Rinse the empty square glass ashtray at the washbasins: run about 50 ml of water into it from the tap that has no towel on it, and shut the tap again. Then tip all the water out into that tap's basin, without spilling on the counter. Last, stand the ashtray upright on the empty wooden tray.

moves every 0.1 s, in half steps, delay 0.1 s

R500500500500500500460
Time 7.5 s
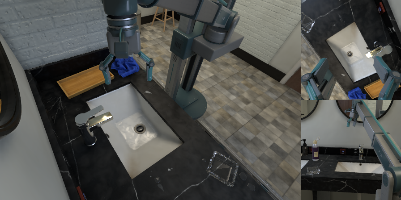C549 R492579335509598480401507487096e501532365

R497504504498502502460
R496508507494506501460
R491518516487512502460
R485528525481518502460
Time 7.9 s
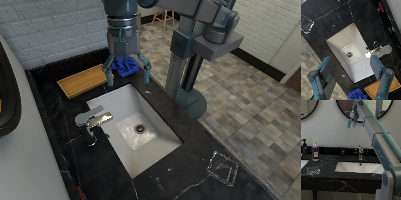C549 R491580336508597478401506489077e501533366

R479536532474524505460
R478540536470528506460
R478544538468530506460
R476544540468530506500
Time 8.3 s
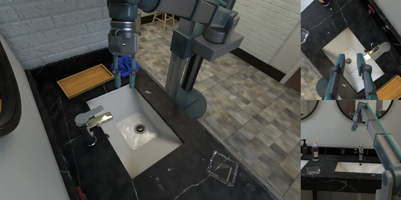C549 R488586341501593462400502503019e502540379

R476544540468530506500
R476542540468530506500
R476544540468530506500
R475544542468530506500
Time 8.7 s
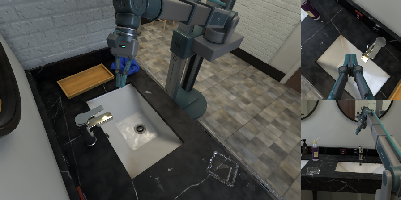C549 R483595350487582444403502524000e507556399

R475542542468530506500
R477542542468530506500
R478542538470528506500
R478540538473528505500
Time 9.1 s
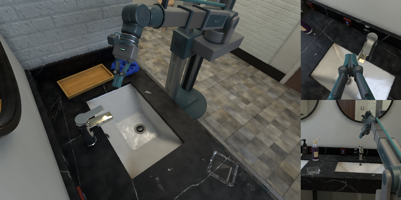C549 R479602356475570433408504539000e510566409

R481532533477524503500
R485524523481518502500
R491514514489510504500
hold
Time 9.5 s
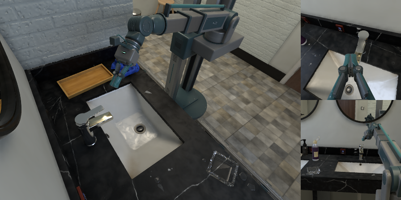C549 R476608362464560428414509550000e514577419

hold
R500500500500500500500
hold
hold
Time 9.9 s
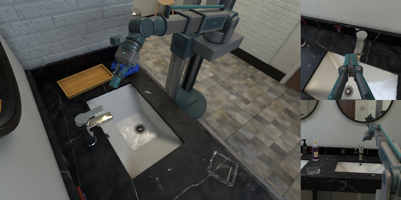C549 R475608362463559428414509551000e515579420

R498510498
R493524494
R488544489500502500500
R480560486
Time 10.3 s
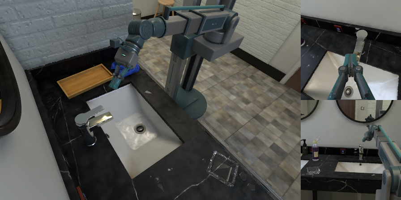C549 R474612361463559428415509551000e514582419

R478572485
R475576485500502500500
R475576483
R476572479500502500500
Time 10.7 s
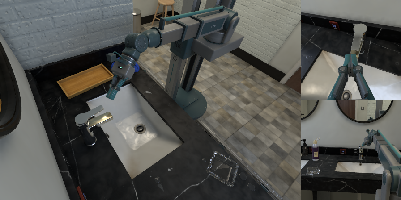C549 R470625358462558428415509552000e510594416

R477560475
R478548469
R480528469
R487510475
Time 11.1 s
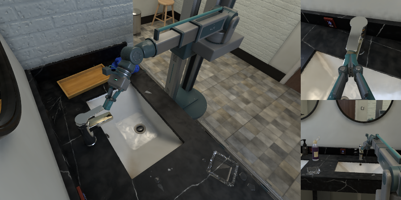C549 R466635353461558429416509553000e506602411

R491492484
R496482491
R497484495
hold
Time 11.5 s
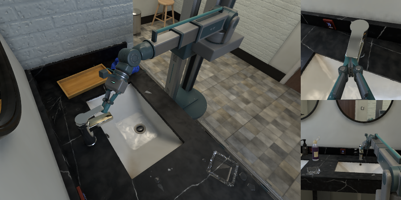C549 R465633351462559429415509553000e505601409

hold
hold
hold
hold
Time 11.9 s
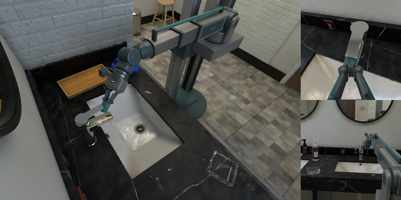C549 R465632351462559429416509553000e505600409

hold
R506500511
R517502526500500500534
R543504548500496502500
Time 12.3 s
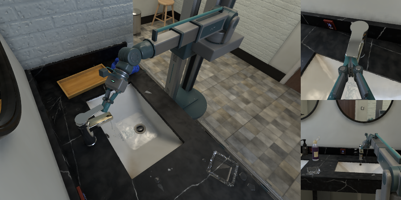C549 R465632352461559429416509553000e505600409

R566506556499490504500
R582508537500478508500
R588508508502466511500
R589508484502460513500
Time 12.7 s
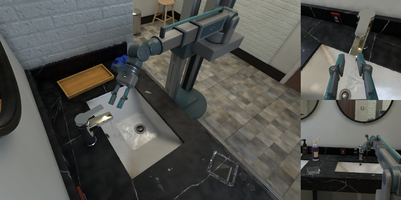C549 R479634360468557425410505543034e516602420

R589508473501458515500
R590508471501458515500
R588508471501458515500
R588508471501458515500
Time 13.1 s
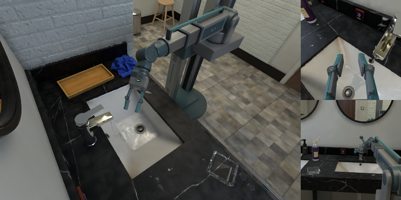C549 R495635355483556419402496518034e523604419

R588508471501458515500
R589508473502458513500
R589508473502458513500
R590508471502458513500
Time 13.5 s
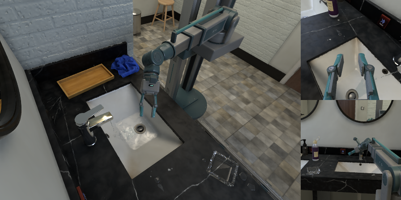C549 R511637349500556417401487492034e528605415

R588510471501458515500
R592510470499456514500
R594512470499458514500
R600514469502458513500
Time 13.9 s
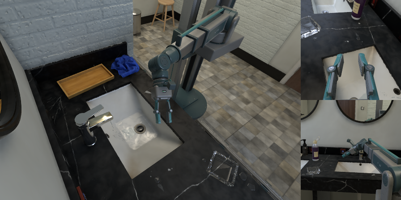C549 R528638344516557419408478466034e534606409

R607518467502458513500
R614522464502458513500
R618524463502460513500
R620528463502462513500
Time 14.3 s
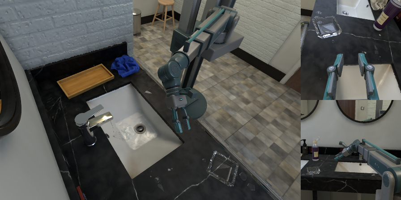C549 R545642338530559425420472446034e541607403

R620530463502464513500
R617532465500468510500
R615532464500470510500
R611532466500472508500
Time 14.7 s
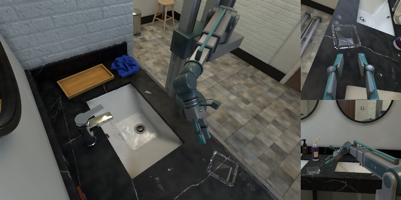C549 R567647331541562433436467431034e554610393

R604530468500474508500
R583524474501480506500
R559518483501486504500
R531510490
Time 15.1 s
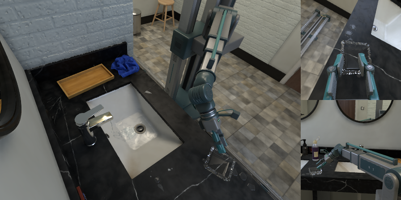C549 R586653325547565440450464421034e568614383

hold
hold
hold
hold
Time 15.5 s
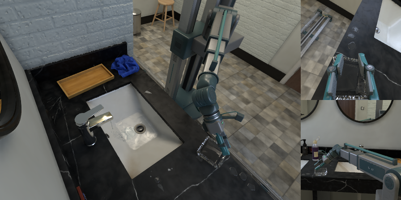C549 R587653325548565441451464421034e569614382

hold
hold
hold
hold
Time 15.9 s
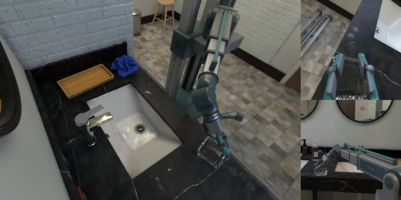C549 R587653325548565441450464421034e569614382

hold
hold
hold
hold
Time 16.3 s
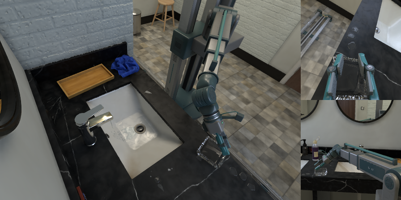C549 R587653325548565441450464421034e569614382

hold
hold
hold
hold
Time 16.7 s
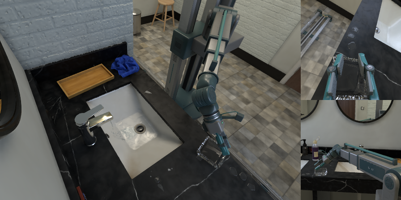C549 R587653325548565441450464421034e569614382

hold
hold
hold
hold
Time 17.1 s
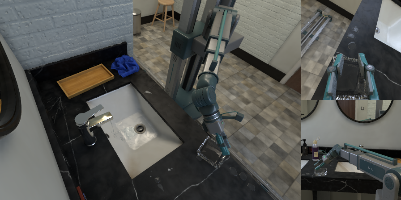C549 R587653325548565441450464421034e569614382

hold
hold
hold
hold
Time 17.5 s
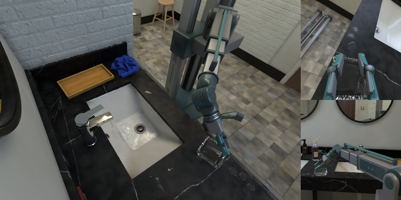C549 R587653325548565441450464421034e569614382

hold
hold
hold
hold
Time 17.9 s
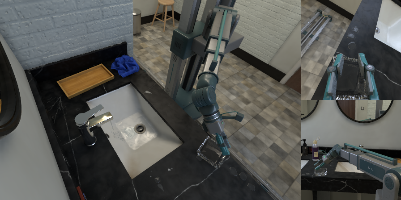C549 R587653325548565441450464421034e569614382

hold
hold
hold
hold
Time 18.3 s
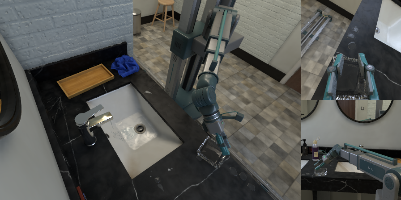C549 R587653325548565441450464421034e569614382

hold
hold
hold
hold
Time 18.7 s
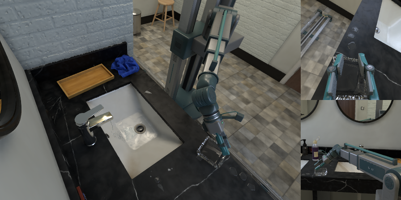C549 R587653325548565441450464421034e569614382

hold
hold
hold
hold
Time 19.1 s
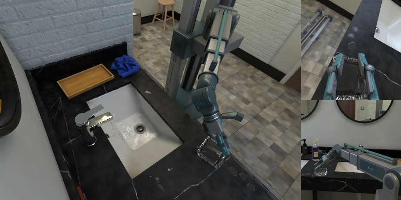C549 R587653325548565441450464421034e569614382

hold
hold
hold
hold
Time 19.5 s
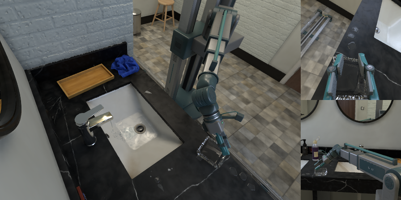C549 R587653325548565441450464421034e569614382

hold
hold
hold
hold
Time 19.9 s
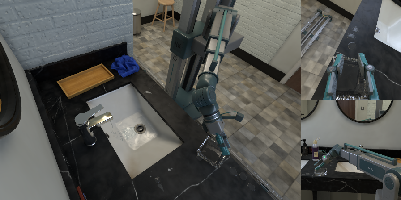C549 R587653325548565441450464421034e569614382

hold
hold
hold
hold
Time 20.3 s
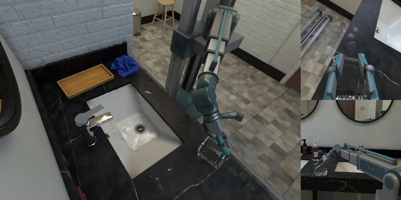C549 R587653325548565441450464421034e569614382

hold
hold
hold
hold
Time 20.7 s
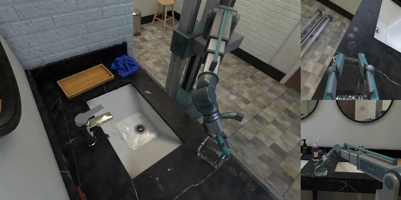C549 R587653325548565441450464421034e569614382

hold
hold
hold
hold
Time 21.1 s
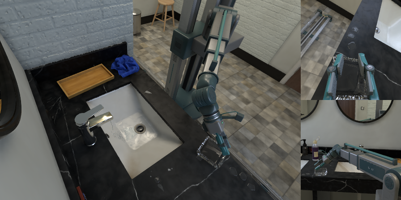C549 R587653325548565441450464421034e569614382

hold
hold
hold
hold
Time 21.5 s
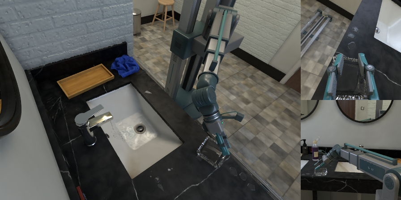C549 R587653325548565441450464421034e569614382

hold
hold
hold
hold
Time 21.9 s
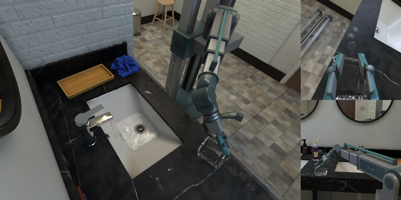C549 R587653325548565441450464421034e569614382

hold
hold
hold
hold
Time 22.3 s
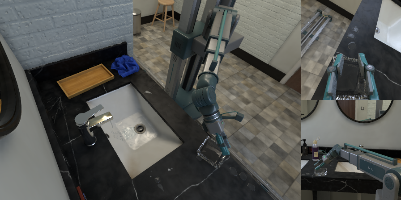C549 R587653325548565441450464421034e569614382

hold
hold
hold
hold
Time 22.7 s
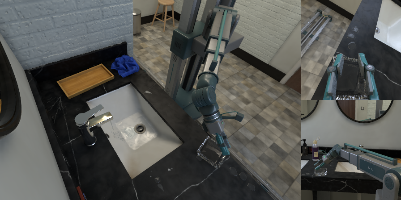C549 R587653325548565441450464421034e569614382

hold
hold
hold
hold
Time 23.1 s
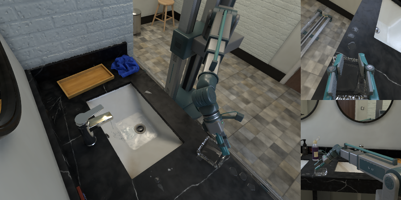C549 R587653325548565441450464421034e569614382

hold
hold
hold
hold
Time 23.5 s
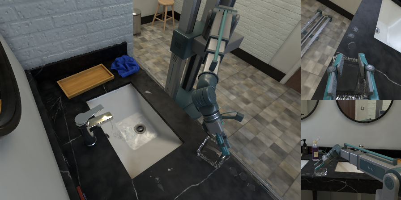C549 R587653325548565441450464421034e569614382

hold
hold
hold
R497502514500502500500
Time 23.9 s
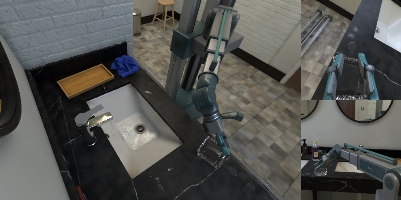C549 R587653325548565441450464421034e569614382

R494504529500506500500
R491506555500514500500
R488510571500518500500
R492522568500520500500
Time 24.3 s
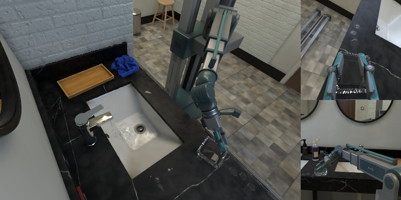C549 R586654331545565439446465423034e569615387

R499536547500516500500
R509542514500510500500
R515540489
R515532477
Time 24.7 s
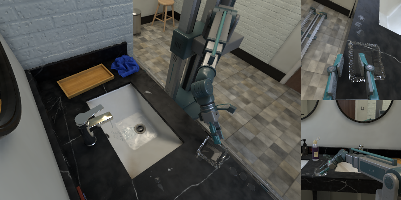C549 R587661338539565435440464429034e573621398

R513526476
R507514485
hold
hold
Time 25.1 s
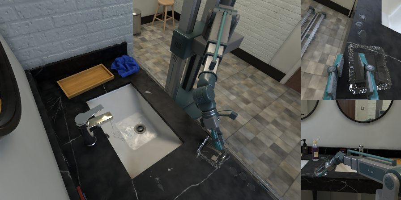C549 R588664335539565435440464429034e574623395

R502500500500500500466
hold
hold
hold
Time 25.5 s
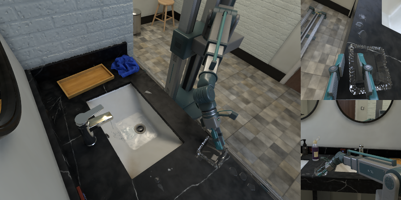C549 R588664335539565435440464429017e575624395

hold
hold
hold
hold
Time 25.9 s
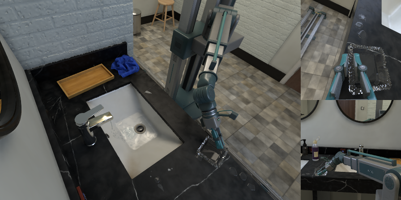C549 R588664335539565435439464429011e575623395

R495486503
R487470505500502500500
R463452509500510502500
R440446512498520502500
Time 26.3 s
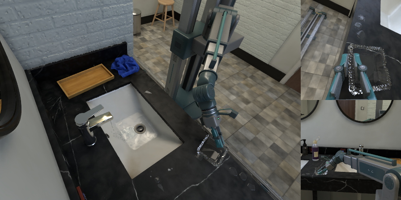C549 R587661335539565435439465429011e574622395

R419464516498530502500
R409484518498538500500
R402502519500542500500
R400506518500544502500
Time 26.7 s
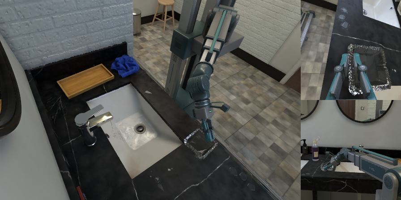C549 R573656338525565428427465442011e569616401

R398508518500544502500
R400506518500546502500
R400506520500546502500
R400506520500546502500
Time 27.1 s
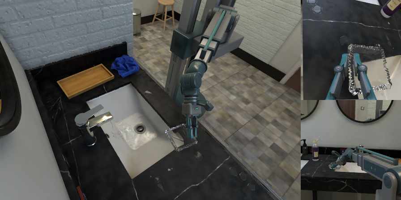C549 R554657342504565424413465465011e564617406

R400506520500544502500
R400506520500544502500
R400506518500544502500
R400506518500546502500
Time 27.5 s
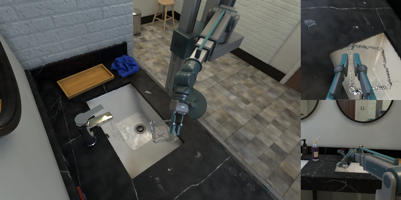C549 R534659346481565427407465493011e557619409

R400506520500546502500
R398506520500544502500
R392506517500542502500
R385506513500538502500
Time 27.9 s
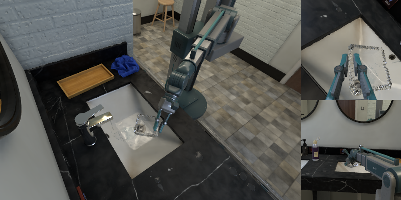C549 R518660349464565433408465516011e553620408

R387506505500530502500
R390506500502520502500
R395508493
R400506490
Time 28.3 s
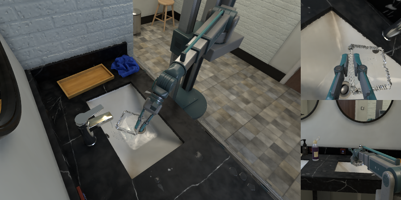C549 R495662350452565441412464532011e537621404

R418504489500502500500
R440502492
R468500496
hold
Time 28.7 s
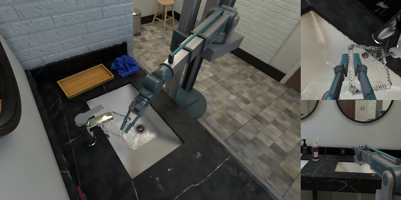C549 R484662348452565441412465532011e527622401

hold
hold
R500498500502500502500
hold
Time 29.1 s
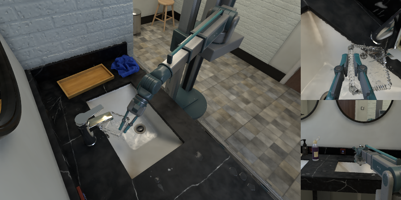C549 R483662348452565441412465533011e526622401

hold
hold
hold
hold
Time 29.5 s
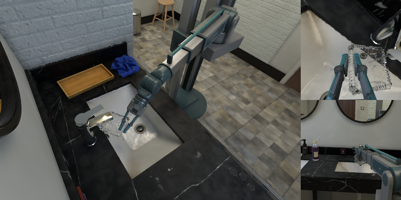C549 R483662348452565442412464532011e526622401

hold
hold
hold
hold
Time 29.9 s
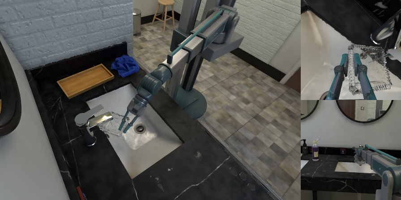C549 R483662348452565442412464532011e526622401

hold
hold
hold
hold
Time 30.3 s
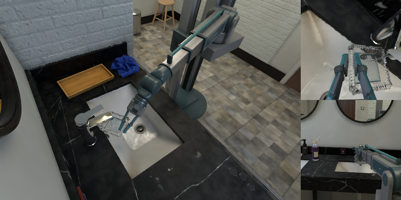C549 R483662348452565442412464532011e526622401

hold
hold
hold
hold
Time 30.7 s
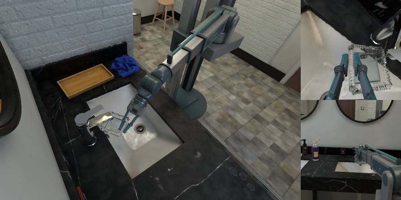C549 R483662348452565442412464532011e526622401

hold
hold
hold
hold
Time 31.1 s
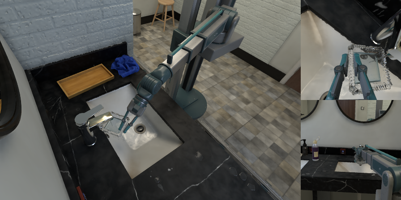C549 R483662348452565442412464532011e526622401

hold
hold
hold
hold
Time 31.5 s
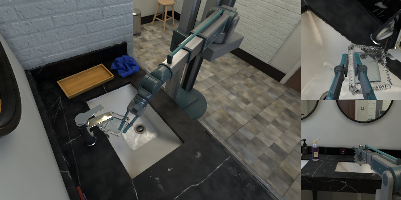C549 R483662348452565442412464532011e526622401

hold
hold
hold
hold
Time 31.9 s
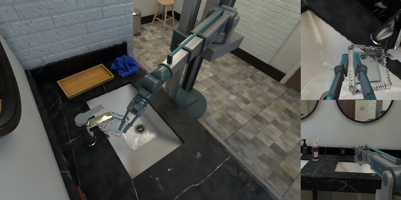C549 R483662348452565442412464532011e526622401

hold
hold
hold
hold
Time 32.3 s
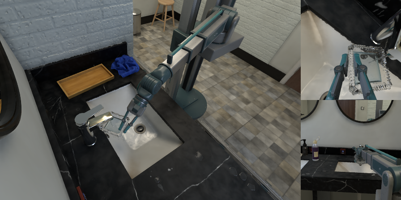C549 R483662348452565442412464532011e526622401

hold
hold
hold
hold
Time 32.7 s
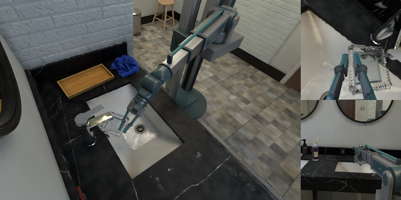C549 R483662348452565442412464532011e526622401

hold
hold
hold
hold
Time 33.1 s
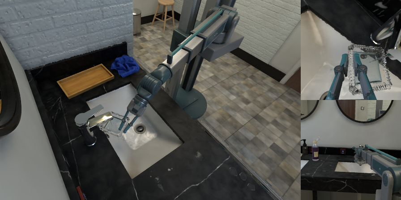C549 R483662348452565442412464532011e526622401

hold
hold
hold
hold
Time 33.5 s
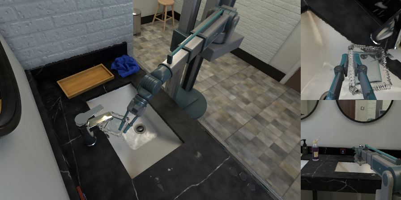C549 R483662348452565442412464532011e526622401

hold
hold
hold
hold
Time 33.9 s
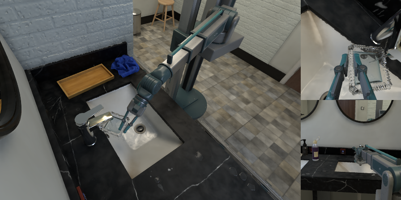C549 R483662348452565442412464532011e526622401

hold
hold
hold
hold
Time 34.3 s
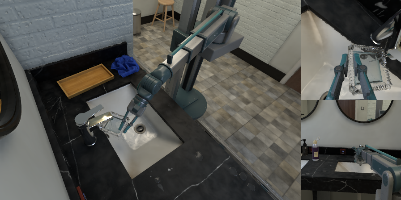C549 R483662348452565442412464532011e526622401

hold
hold
hold
R502498500
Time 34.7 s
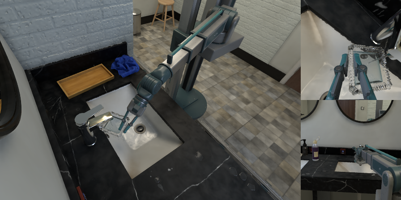C549 R483662348452565442412464532011e526622401

R508498491
R515496478
R527494459
R535494440
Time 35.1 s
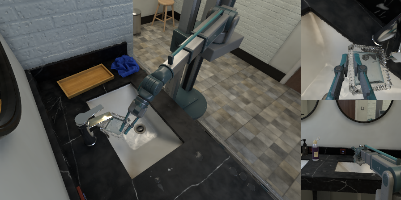C549 R484662346452565442412464532011e527622399

R540492423
R535490411
R519490406
R497492403
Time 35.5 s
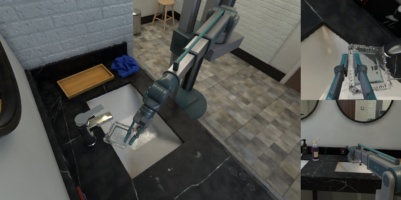C549 R491661329452565442412464532011e532621383

R474494407
R457494412
R452496423
R458500436
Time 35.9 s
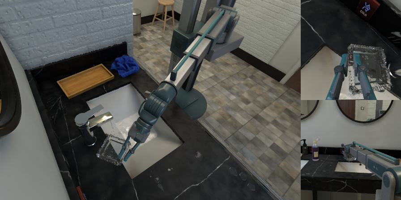C549 R484660313452566442412464532011e525621367

R468508455
R479514473
R488520487
R495520495
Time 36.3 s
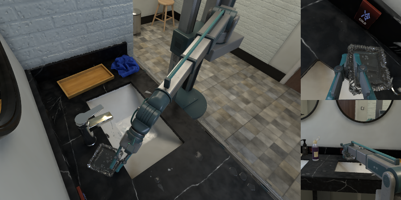C549 R480662307452565442412464532011e521622361

R498512498
R500504500
hold
hold
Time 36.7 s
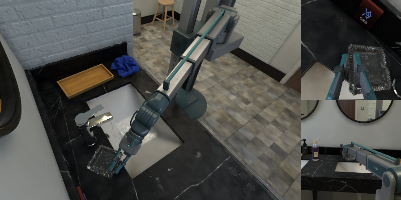C549 R479664306452565441412464532011e520624361

hold
hold
hold
R500504500500500500510
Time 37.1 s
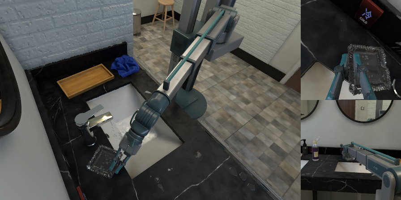C549 R479664306452565441413464532011e520624361

hold
R500502500
R500500502500500500514
R507486507
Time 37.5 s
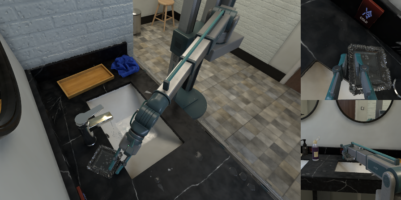C549 R479664306452565441412464532022e520625361

R513472517
R526448534
R531428547500500498474
R524410560497502495500
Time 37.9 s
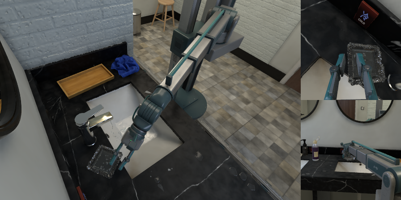C549 R483656312452565441412464532026e524617366

R509402567494506491500
R488400569490508488500
R475400570489510483500
R467398571487510483500
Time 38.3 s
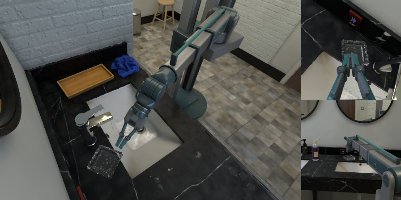C549 R483638324454565440412472538000e523601379

R463400570488510481500
R459404571486510481500
R451416572484512480500
R436444573482512478500
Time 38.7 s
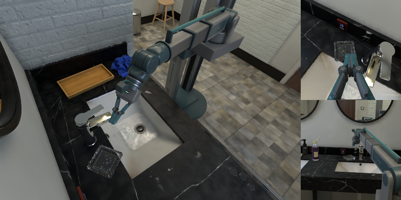C549 R476621337458565437412487545000e515586392

R425476568482514476500
R429504557486512479500
R445518540489510485500
R467528522493506493500
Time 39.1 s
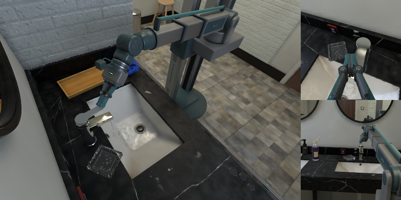C549 R464618347461564434415502552000e505584401

R484534509497502495500
R495534503
R500530500500500500500
R502520500
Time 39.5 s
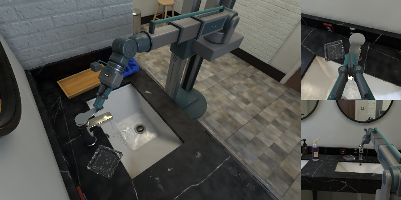C549 R461624349462564433415506553000e501590404

hold
R500510500
hold
hold
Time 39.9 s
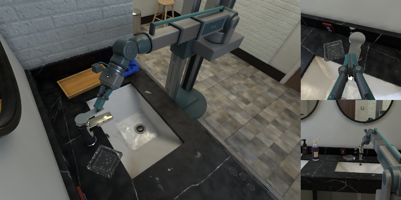C549 R461625349461563433416505553000e501591404

R505496497
R514484493504498501528
R532478474507496506500
R548480453509492514500
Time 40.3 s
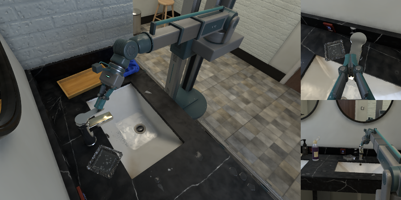C549 R463623348462564433415504553000e502590404

R561496431514488521500
R568510416517486526500
R571518411519484528500
R572522409519484528500
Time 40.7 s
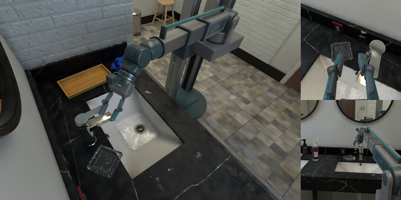C549 R475623334457565437412486545034e515589389

R567536412519484526500
R560552418518486524500
R540576433512490519500
R521594449507494514500
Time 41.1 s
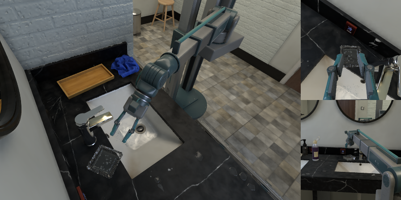C549 R486632319453565440412468534034e526597374

R502602470505496507500
R495598483
R491578492
R493554494
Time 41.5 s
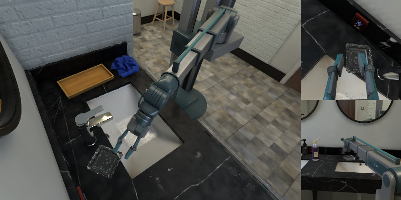C549 R486648314452564440412464532034e527609370

R496530497
hold
hold
hold
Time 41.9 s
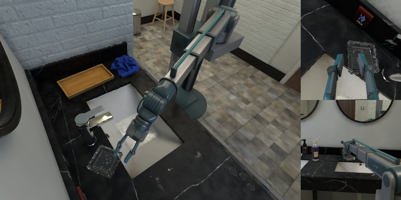C549 R485653314452564440412464532034e526615369

R497510495
R492520490
R485532483
R480540476
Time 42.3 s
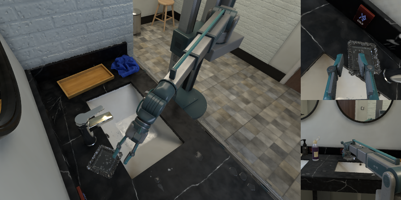C549 R484656312452564440412464532034e525618367

R479538473
R480534476
R482528478
R485522483
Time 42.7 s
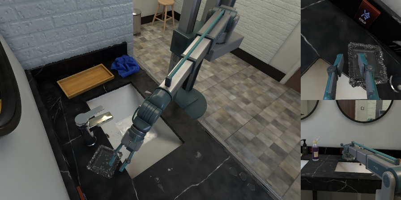C549 R480663308452564440412464532034e521624363

R490512488
hold
hold
R500500500500500500466
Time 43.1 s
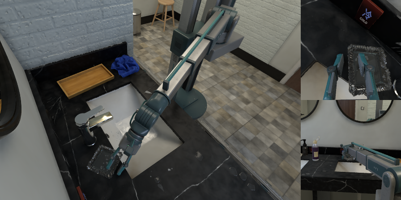C549 R479664306452564440412464532034e520625361

hold
hold
hold
hold
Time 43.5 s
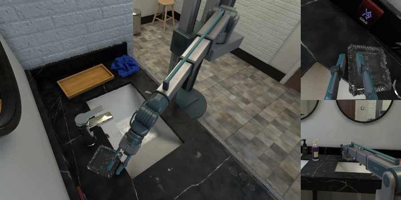C549 R479664306452564440412464532012e520625361

hold
hold
hold
hold
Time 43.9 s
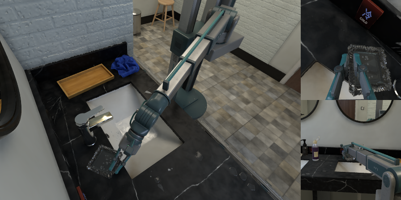C549 R479664306452564440412464532011e520625361

hold
R504488503
R511476508
R526470524
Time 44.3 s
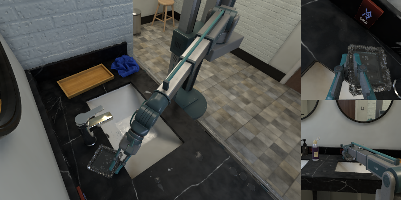C549 R480663307452565440412465532011e520624362

R542472543
R559482561
R571492574
R576498579
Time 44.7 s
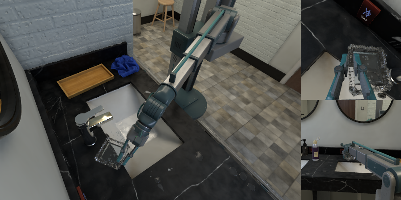C549 R489659316452564440412465532011e530620371

R575500583
R571500584500500498500
R564500589499500494500
R548502594495500483500
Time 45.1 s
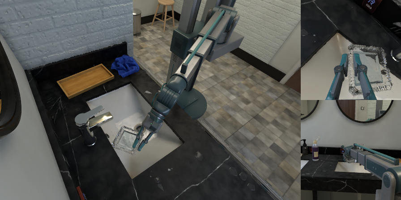C549 R501660329453565440412466533011e539620383

R531504596495500473500
R515500585493500464500
R505494566492500460500
R495490546492500460500
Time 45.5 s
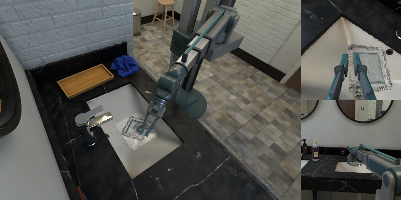C549 R507660347467570437407487534011e540618403

R491488533492500460500
R489486526492500460500
R487484524490500457500
R485484522490500457500
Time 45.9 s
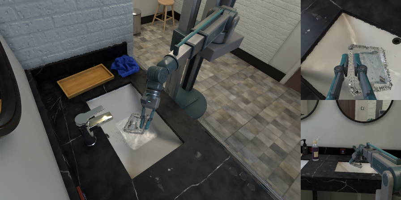C549 R505658352484573434407510534011e532615408

R486484518490500457500
R487486514492500458500
R487486512492500458500
R486486509492500460500
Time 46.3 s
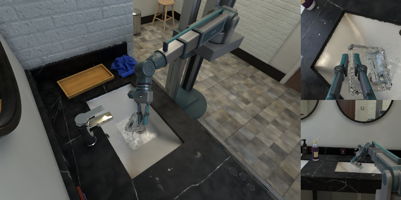C549 R503656355504570429413538533011e520614413

R486486509490500459500
R484486509490500457500
R484486509490498457500
R482488509492498458500
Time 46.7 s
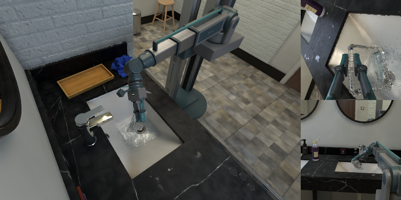C549 R500653356524561425429564529011e505617416

R482488507490500457500
R482490507492500458500
R482492507492500460500
R483494505493500464500
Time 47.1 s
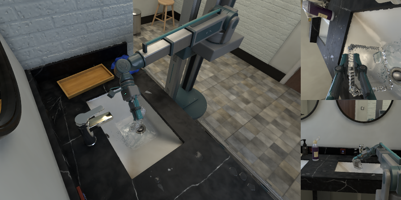C549 R497652357538550422446580525011e496620417

R485492505492500468500
R491494504495500474500
R493496503497500483500
R498498502498500491500
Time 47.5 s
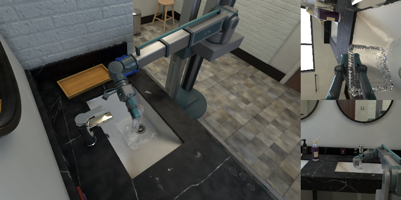C549 R495651358546539420462590522011e489625419

R498498500499500496500
hold
hold
hold
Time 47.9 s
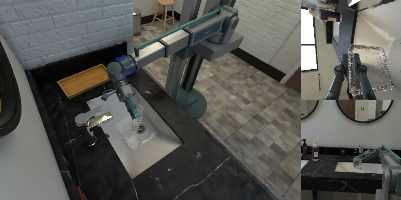C549 R494651358547537420465591521011e487627419

R499498504501502504500
R499498506504504511500
R498496510508508522500
R498496512510510531500
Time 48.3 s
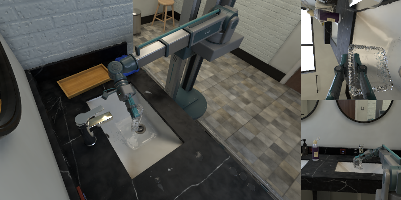C549 R494651359544540420461589523011e488625419

R495494513513512537500
R495494515514512540500
R495494515514514542500
R494494517514514542500
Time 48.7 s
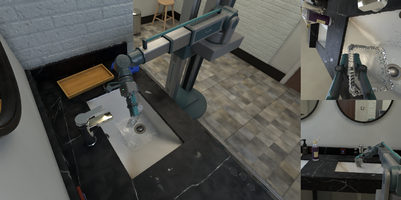C549 R493650361527555421444576533011e496618421

R494492517514514542500
R492494519516514540500
R485494522516512540500
R476494528516512540500
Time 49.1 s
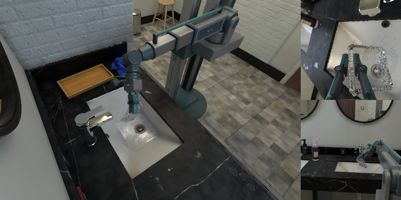C549 R492649364505567426430555545011e507611423

R461494539516514540500
R449496549518514540500
R433496558521514539500
R419496567521514539500
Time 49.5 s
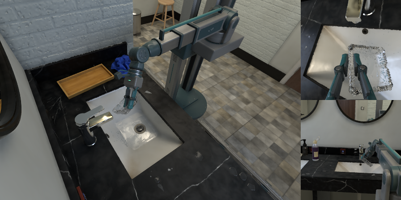C549 R483649373478573435423528557011e514607426

R407496577523514537500
R399498583523514537500
R393498584523514535500
R391500586523514535500
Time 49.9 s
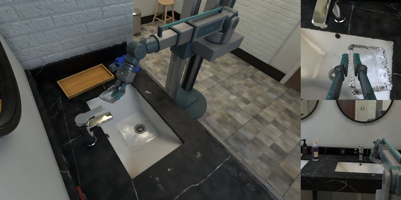C549 R468648385459574447424505565011e512606431

R393500586521514535500
R393502586522514533500
R393504586519512528500
R393508586518510524500
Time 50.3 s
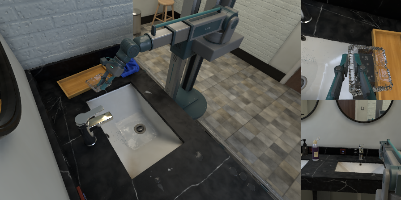C549 R446649403438569462432478570011e502609438

R399512583514508519500
R407514577511508515500
R426512562508506510500
R446508544507504507500
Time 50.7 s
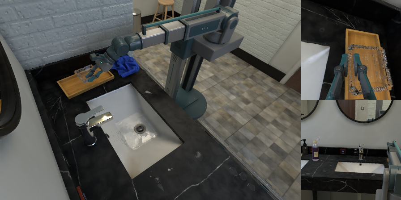C549 R431651416431565469437467571011e493612444

R473504523
hold
hold
hold
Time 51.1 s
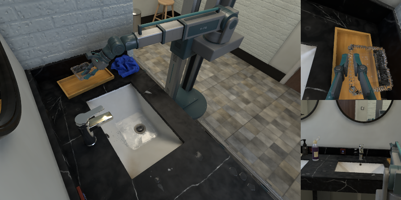C549 R426652420429564471439464571011e488614448

R502510500
R502522500
R500532502
R500532500502498502500
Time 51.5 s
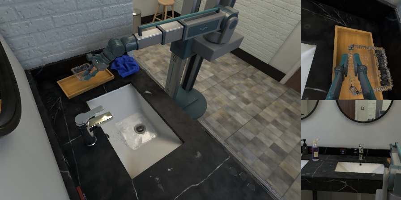C549 R426655420429564471439465571011e488617448

R500530500
R502528500
R502526500
R500522500
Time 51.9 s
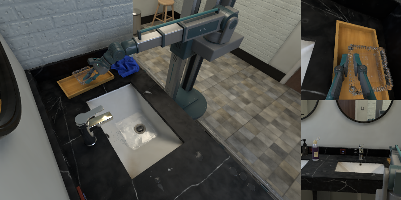C549 R426660420429564471439464570011e488621448

R500514500
hold
hold
R500502500500500498510
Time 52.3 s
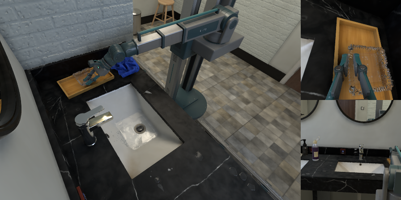C549 R426663420429564471439464570011e488623448

R500502500500500498508
R500500500
R502498500500500500500
R507486504
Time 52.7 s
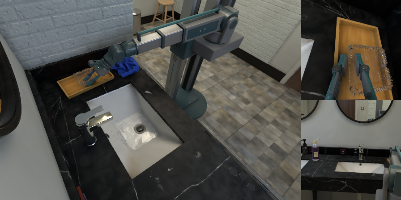C549 R426663420429564471438464570019e488623448

R515476507
R528458512
R540442516500500500540
R549428522496498497500
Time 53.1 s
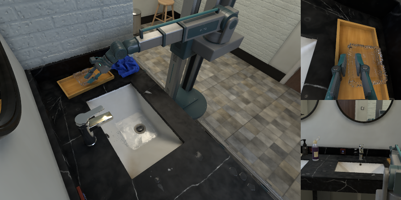C549 R430656422429564471438464570020e492617450

R554422525493498494500
R558418528490496490500
R561416529486494487500
R559420529484492487500
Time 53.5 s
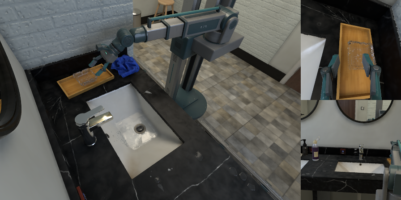C549 R439643426432566466436470571058e499607455

R554428525486492487500
R541444519490494490500
R530460512493496494500
R515478507495498497500
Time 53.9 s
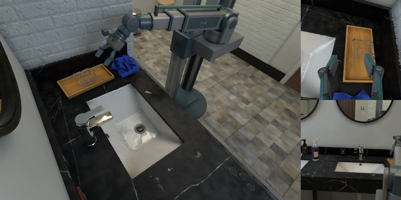C549 R449630430439567458431481570059e506594464

hold
hold
hold
hold
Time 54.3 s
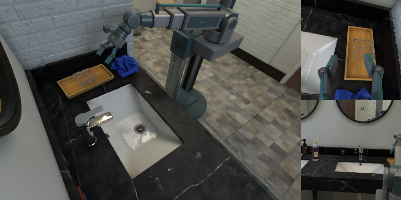C549 R449629431440567457430483570059e506593465

hold
hold
hold
hold
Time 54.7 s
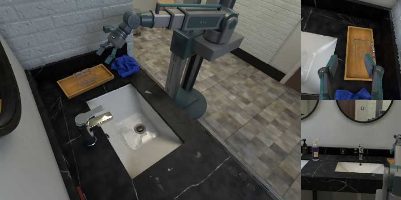C549 R449629431440567457430483570059e506593465

hold
hold
hold
hold
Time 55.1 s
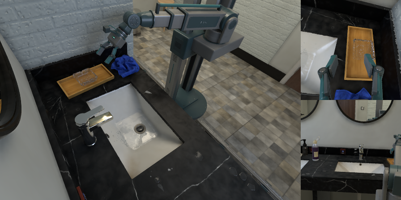C549 R449629431440567457430483570059e506593465

hold
hold
hold
hold
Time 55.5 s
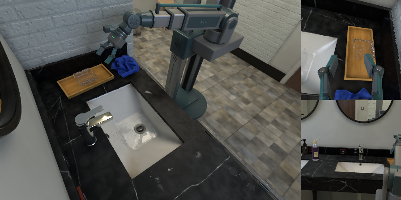C549 R449629431440567457430483570059e506593465

done
